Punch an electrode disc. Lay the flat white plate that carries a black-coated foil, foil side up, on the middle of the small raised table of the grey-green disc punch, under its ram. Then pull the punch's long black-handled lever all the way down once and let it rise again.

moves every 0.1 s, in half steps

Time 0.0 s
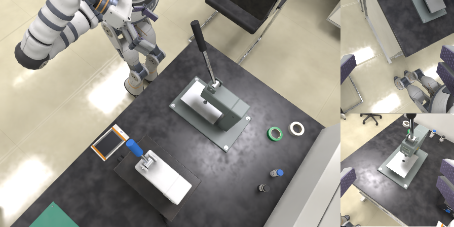C571 R497644358581555482488485402120e405658345 L575644447503581441411475462120e575647526

R500500500500500500476
R497504494500504500500
R494508483503512500500
R488514472506524500500
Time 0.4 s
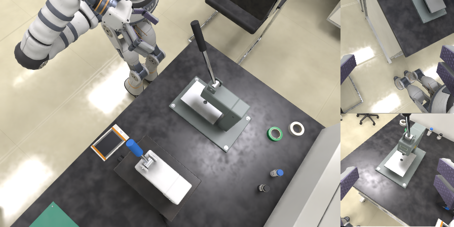C571 R496645356580555478483486402105e405658346 L575644447503581441411475462120e575647526

R487518462507532501500
R484522456507536501500
R483526455509538503500
R483526455509540503500
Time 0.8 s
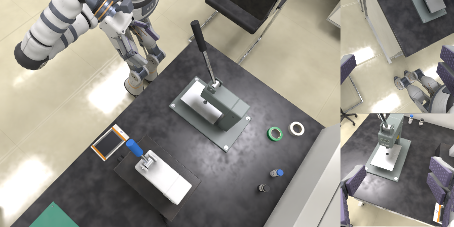C571 R492650347572558462459492409096e404659346 L575644447503581441411475462120e575647526

R483528455506540503500
R484530456506540503500
R484530456507540501500
R484532456507540501500
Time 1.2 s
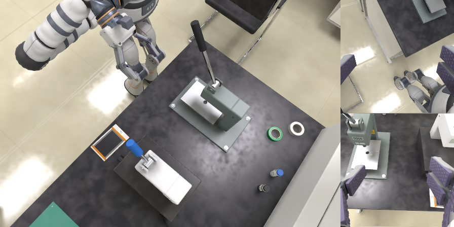C571 R489656338558561446435496424096e405659345 L575644447503581441411475462120e575647526

R484534456509540503500
R486534458509540503500
R487536459507538501500
R486540461507538501500
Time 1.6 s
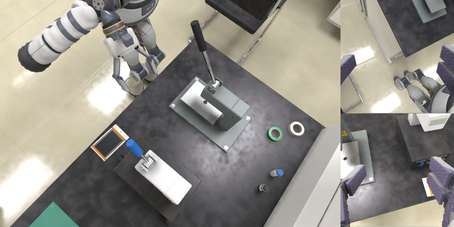C571 R486663329541565436417499444096e407659344 L575644447503581441411475462120e575647526

R483542461507540501500
R484542462509540503500
R484542462509540503500
R483544463507540501500
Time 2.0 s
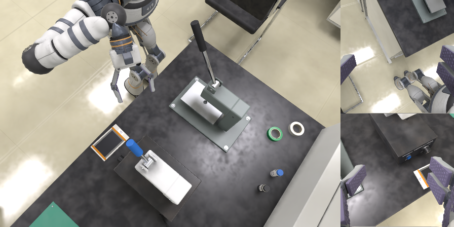C571 R483672321522569431405500470096e410659342 L575644447503581441411475462120e575647526

R481546465507540501500
R483546466507538501500
R481546468509538503500
R480546469509538503500
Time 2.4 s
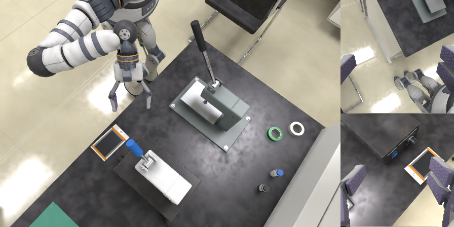C571 R479681314502574432400500497096e414659340 L575644447503581441411475462120e575647526

R477546469507540501500
R477546472507540501500
R476546473507538501500
R474546475507538501500
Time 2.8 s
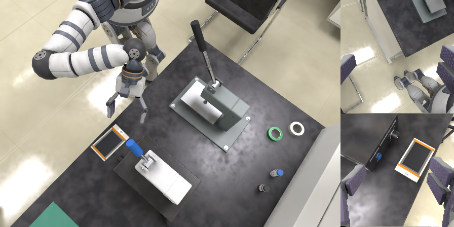C571 R474691308483577438403498525096e417660339 L575644447503581441411475462120e575647526

R473544476507538501500
R472544478509538503500
R472542480509538503500
R473542482507538501500
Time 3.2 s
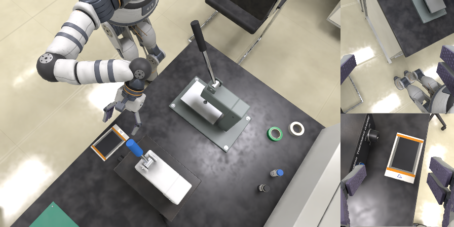C571 R468700303466580451414495551096e420662337 L575644447503581441411475462120e575647526

R472542483507538501500
R476536485506534500500e508496497
R480528489504526501500e507490499
R489514494503516500500e507492499
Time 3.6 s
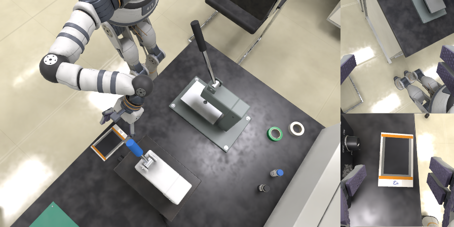C571 R463707301455581463427492568096e423661337 L575644447503581441411475462120e575647527

R496508499e500496500
hold
R500498500
R500500500500500500497
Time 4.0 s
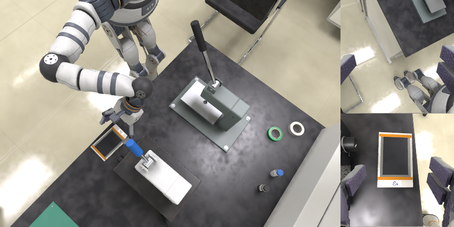C571 R463707300455582463428492569096e423661337 L575644447503581441411475462120e575647526

R499514499
R496536496500498500500
R494552494
R496554496
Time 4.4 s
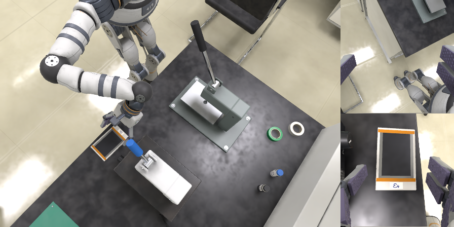C571 R462715300455582463428491569093e422662337 L575644447503581441411475462120e575647526

R497546497
R497534500
R499522501
R500510500
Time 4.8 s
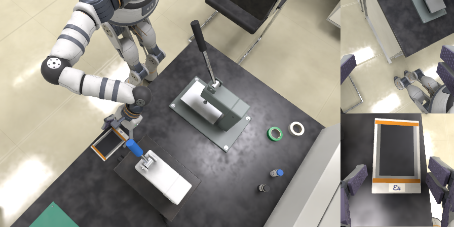C571 R462721300455582463428492569093e422664336 L575644447503581441411475462120e575647526

hold
R500500500500500500460
R500500500500500500460
R500500500500500500460
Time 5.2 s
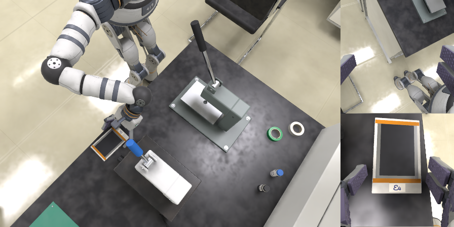C571 R462721299456582463428492569093e422664336 L575644447503581441411475462120e575647526

hold
hold
R500500500500500500460
R500500500500500500490
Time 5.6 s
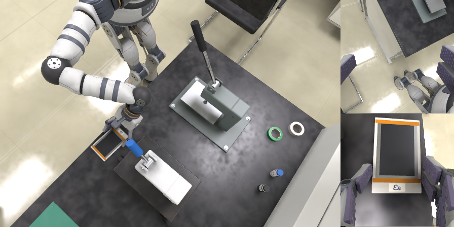C571 R462721299455582463428491569079e422664336 L575644447503581441411475462120e575647526

R500500500500500500490
R500500500500500500490
hold
hold
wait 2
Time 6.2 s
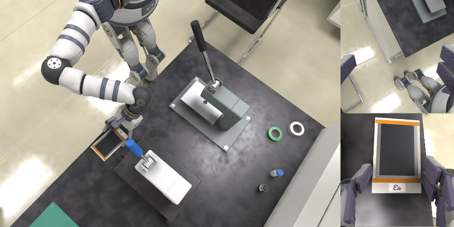C571 R462721299455582463428491569079e423664336 L575644447503581441411475462120e575647526

hold
R500478500
R501454501
R504428504
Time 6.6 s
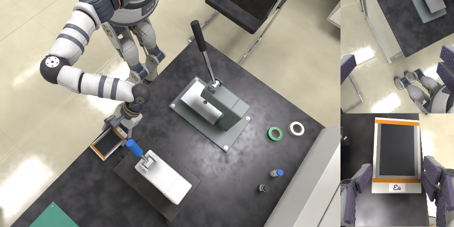C571 R462715300456582463428492568079e422663337 L575644447503581441411475462120e575647526

R507416510
R510418513
R511436514e511464500
R507466507e508470500
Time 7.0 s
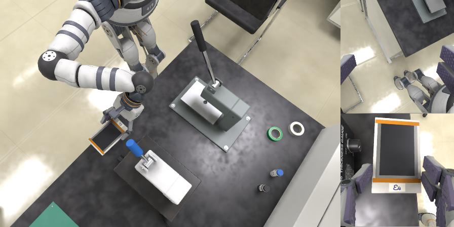C571 R464700302456582463427492568079e423658337 L575644447503581441411475462120e575647526

R503486503
R500500500
hold
R501500501500498500500
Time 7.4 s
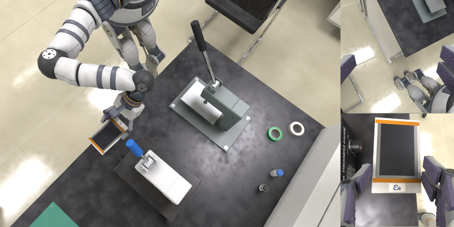C571 R464700302455582463428491569079e424656337 L575644447503581441411475462120e575647526

R513500510500488500500
R528500520500478500500e506486500
R541500529500470500500e509474503 Le496496504
R550500535500464500500e511472503
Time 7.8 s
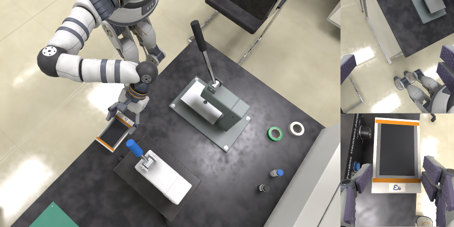C571 R470700307462581456417492556079e425653337 L575644447502581441411475462120e575646527

R551504536500460500500 Le504506496
R554500536501458499500
R553504538503460500500
R553500538501460499500
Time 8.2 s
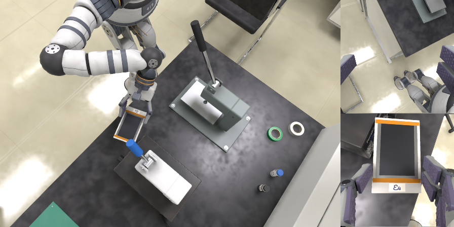C571 R481700314476581447405491529079e428650337 L575644447503581441411475462120e575647526

R553500538501458499500
R553500538500458500500
R555502538500460500500
R555502538501460499500
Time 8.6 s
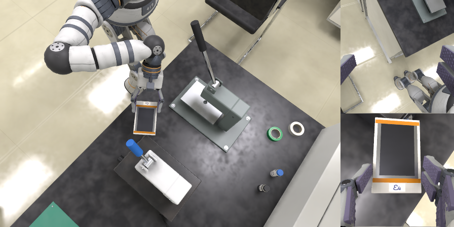C571 R492701322492581442400491501079e432648337 L575644447503581441411475462120e575647526

R553500538501460499500
R553500538501458499500
R554502539501458499500
R554502539501458499500
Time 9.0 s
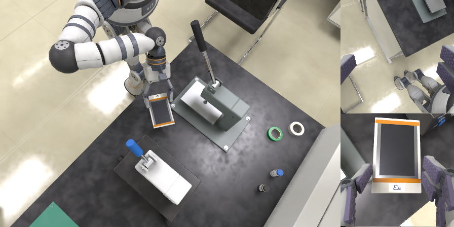C571 R503701330509581443404491472079e436646337 L575644447503581441411475462120e575647526

R554500539500460500500
R553498538500460500500
R554500539501458499500
R557502539501458499500
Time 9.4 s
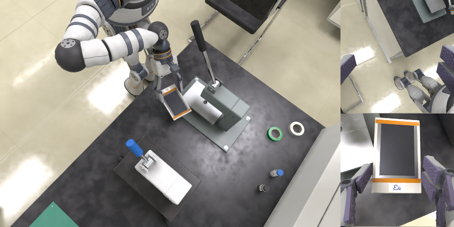C571 R514701338525582448416491446079e440644337 L575644447503581441411475462120e575647526

R567502538500458497500
R581504532500460497500
R591506519501466499500
R593508505501474499500
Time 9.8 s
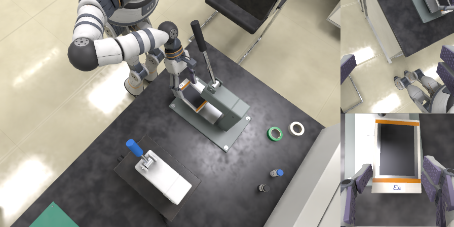C571 R531703344537582456433491426079e449643338 L575644447503581441411475462120e575647526

R579510485500484497500
R559514471
R534518471500498497500
R515520484
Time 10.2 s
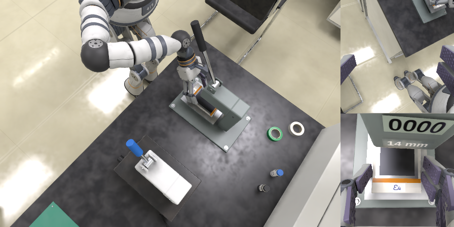C571 R541706339540582459437492423079e457644338 L575644447503581441411475462120e575647526

R504514493
hold
hold
R501502499500500500521
hold
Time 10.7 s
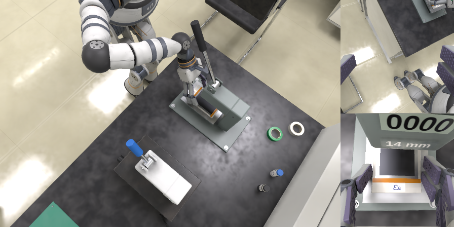C571 R542707339540582458437492423079e458645338 L575644447503581441411475462120e575647526

hold
hold
hold
hold
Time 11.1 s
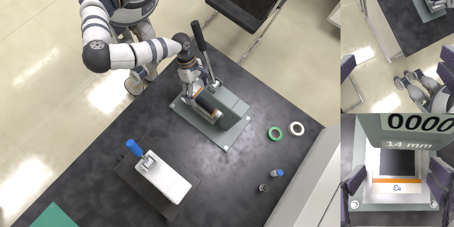C571 R542707339540582458437492423100e458646338 L575644447502581441411475462120e575647526

hold
hold
R492490506
R479472516499498499500
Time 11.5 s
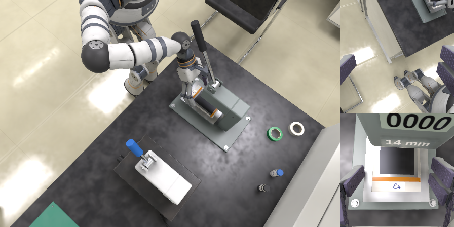C571 R541706340540581458437492423100e457645338 L575644447502581441411475462120e575647526

R469454520496490496500
R470448513494478492500
R476446504491470489500
R479446499491466486500
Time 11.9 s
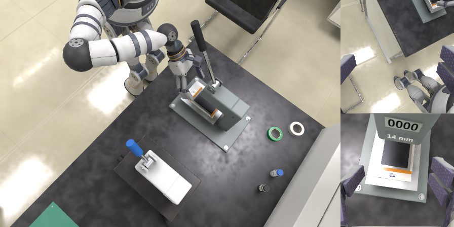C571 R535695342552576462449491414100e446643337 L575644447502581441411475462120e575647526

R482446499490466485500
R482448496491466486500
R482448496491466486500
R482448496491466486500
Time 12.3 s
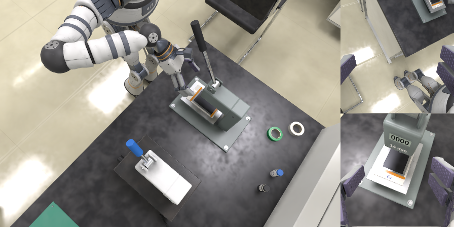C571 R531684341568568472471490405100e429647338 L575644447502581441411475462120e575647526

R484450499489466486500
R487450499489466486500
R489448500490466485464
R489446500491466486500
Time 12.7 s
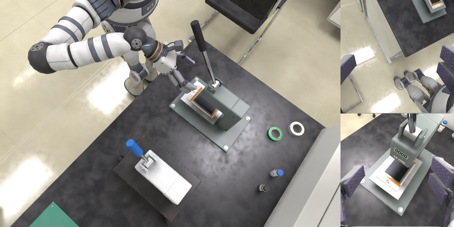C571 R528674341580558485493484401100e418653340 L575644447502581441411475462120e575647526

R490446501491466486500
R492448500490466485500
R492448500490466485500
R490446501489464486500
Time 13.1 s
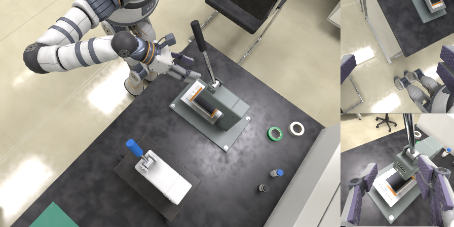C571 R526663342587549502515477404064e413656341 L575644447502581441411475462120e575647526

R492446503489466486500
R492448503490466485500
R492448503490466485500
R489446503490464485500
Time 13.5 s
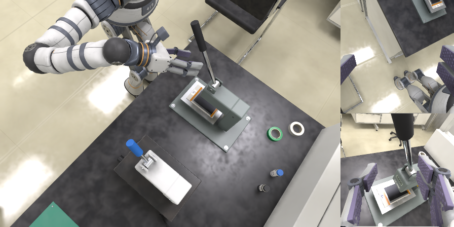C571 R524652342589541520535468412064e412656342 L575644447503581441411475462120e575647526

R489446503490464485500
R489448503490466485500
R489448503490466485500
R489446506489466486500
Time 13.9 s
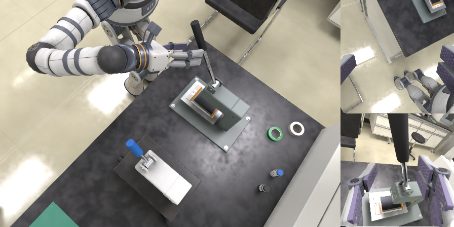C571 R522641343586534539551457425064e416654340 L575644447503581441411475462120e575647526

R489446506489466486500
R489446506490466485500
R500454514491468486500
R521468532494474489500
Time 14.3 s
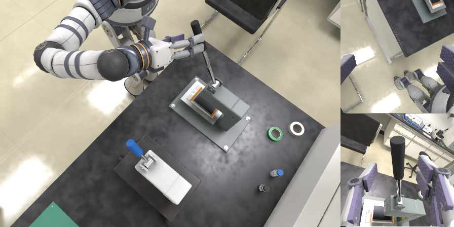C571 R521630345578529556562447442064e424650339 L575644447503581441411475462120e575647526

R536482544496482493500
R538496544
R528504528
R513504513
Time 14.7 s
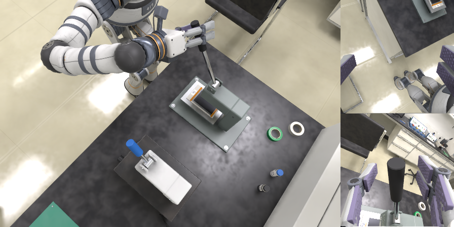C571 R527629352575529560564445446064e429647338 L575644447503581441411475462120e575647526

hold
hold
R500500500500500500460
R500500500500500500460
R500500500500500500460
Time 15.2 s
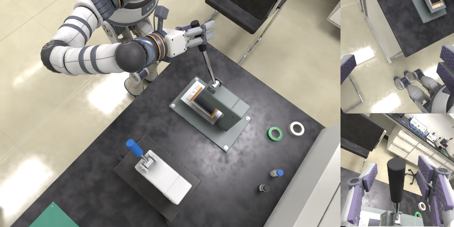C571 R527629352575529560564445446064e429647338 L575644447503581441411475462120e575647526

hold
hold
R501500499500500500460
R501500499500500500460
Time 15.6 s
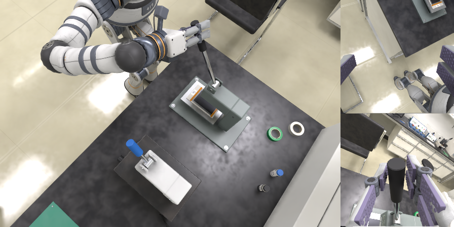C571 R527629352575529560564445446024e429647338 L575644447503581441411475462120e575647526

R500500500500500500476
hold
hold
hold
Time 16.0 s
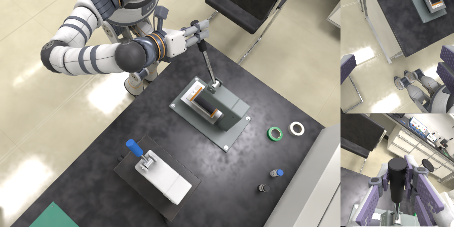C571 R527630353575529560564445446021e429647338 L575644447503581441411475462120e575647526

hold
hold
hold
R490510507494500492500
R479522519487500485500
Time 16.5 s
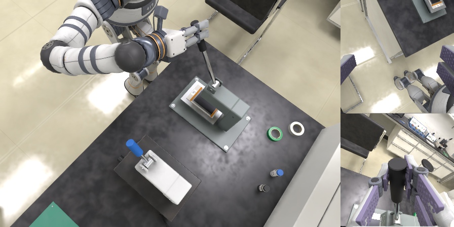C571 R527630353575528559563444447021e428648338 L575644447502581441411475462120e575647526

R465538530479500476500
R458550534474498472500
R456558536473498470500
R459562533473498470500
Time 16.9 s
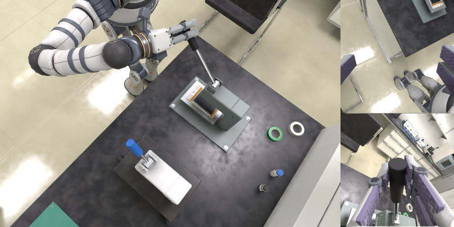C571 R520637359581521555550426455021e415657340 L575644447502581441411475462120e575647526

R461568531472498472500
R466570529472496472500
R469574526469496472500
R472578523469498472500
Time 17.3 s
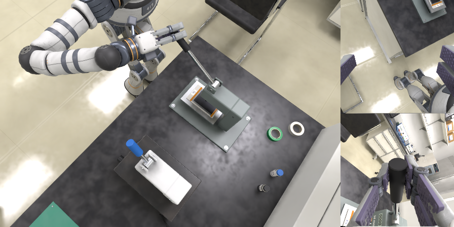C571 R514649364585513552532410470022e403666346 L575644447502581441411475462120e575647526

R476580519472498472500
R480582514472498472500
R486574511474498478500e475540526
R490562507479500482500e483540520
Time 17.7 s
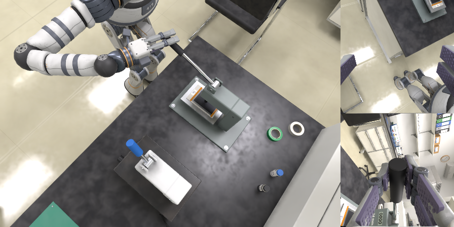C571 R510662367586505550514402485022e396672352 L575644447502581441411475462120e575647526

R493552504483500486500e492534514
R497542503486500489500e492528511
R497534503
R499524501491498497500
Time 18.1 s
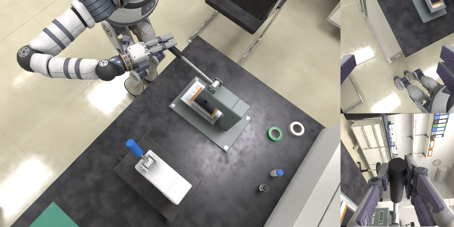C571 R509667368587501550507401491021e394678354 L575644447502581441411475462120e575647526

hold
hold
R501498499501500507500
R504474496510498518500
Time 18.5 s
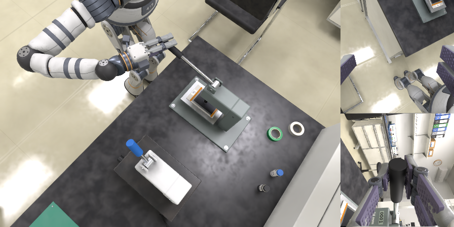C571 R509666368587503550509401491021e395677353 L575644447502581441411475462120e575647526

R510452493517498525500
R514444489521500527500
R518442484524500527500
R523442483524500527500
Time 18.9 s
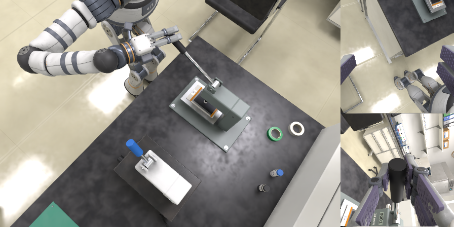C571 R512653365585513551529408475021e401669348 L575644447502581441411475462120e575647526

R525444480524500527500
R528446477523500528500
R531450474523500528500e555450476
R534452471524500527500e562456477
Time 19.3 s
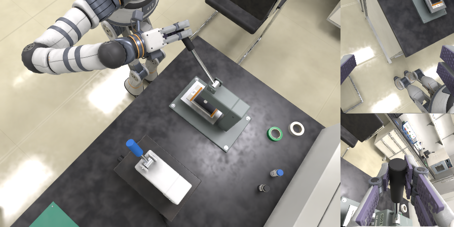C571 R518640360581522555549422460021e412656342 L575644447503581441411475462120e575647526

R537454469524500527500e564460481
R537460469523502525500e566464484
R531470474519502521500e556476488
R521480481513502513540e542488491
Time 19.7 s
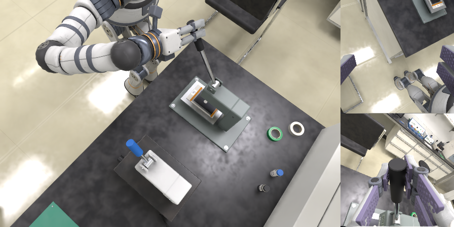C571 R526631354576528559562441448021e426648338 L575644447503581441411475462120e575647526

R511492489507502507540
R504498496503502503540
R501500499501502499540
R501500499501500499540
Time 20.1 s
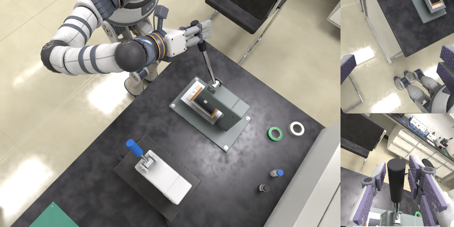C571 R527629352575529560564445446048e430647338 L575644447503581441411475462120e575647526

R500502500500500500522
hold
hold
hold
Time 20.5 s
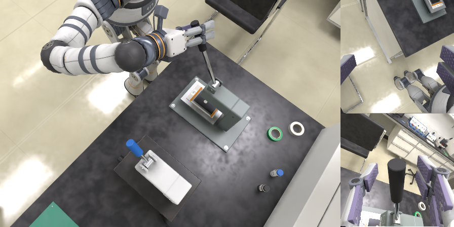C571 R527629353575529560564445446064e429647338 L575644447503581441411475462120e575647527

hold
hold
R483496483
R463490466500500500540
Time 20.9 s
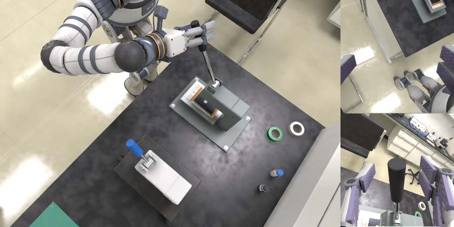C571 R526629351575529560564445446070e429648338 L575644447503581441411475462120e575647526

R443484449500500500540
R436480442500500500539
R432478438
R433478442
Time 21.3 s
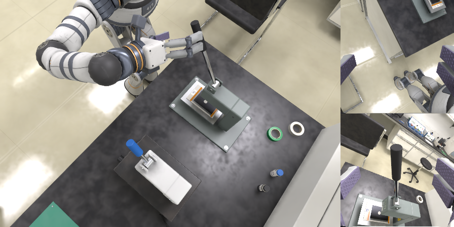C571 R514625340575528559563445446110e426648338 L575644447503581441411475462120e575647527

R445482454
R459486468
R479492482
hold
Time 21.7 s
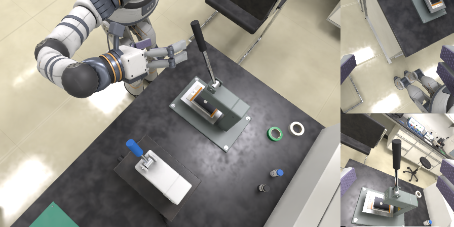C571 R504622333575528559563445446120e425647339 L575644447503581441411475462120e575647527

hold
hold
R500502500
hold
hold
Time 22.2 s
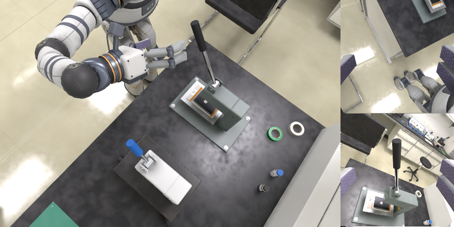C571 R504622333575528560564445446120e426647339 L575644447503581441411475462120e575647527

hold
hold
hold
hold
hold
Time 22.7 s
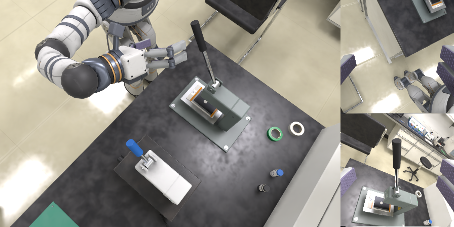C571 R504622333575529560564445446120e426647339 L575644447503581441411475462120e575647527

hold
hold
hold
hold
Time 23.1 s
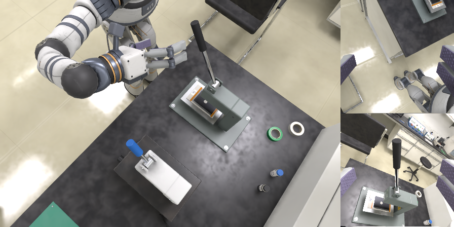C571 R504622333575529560564445446120e426647339 L575644447503581441411475462120e575647527

done
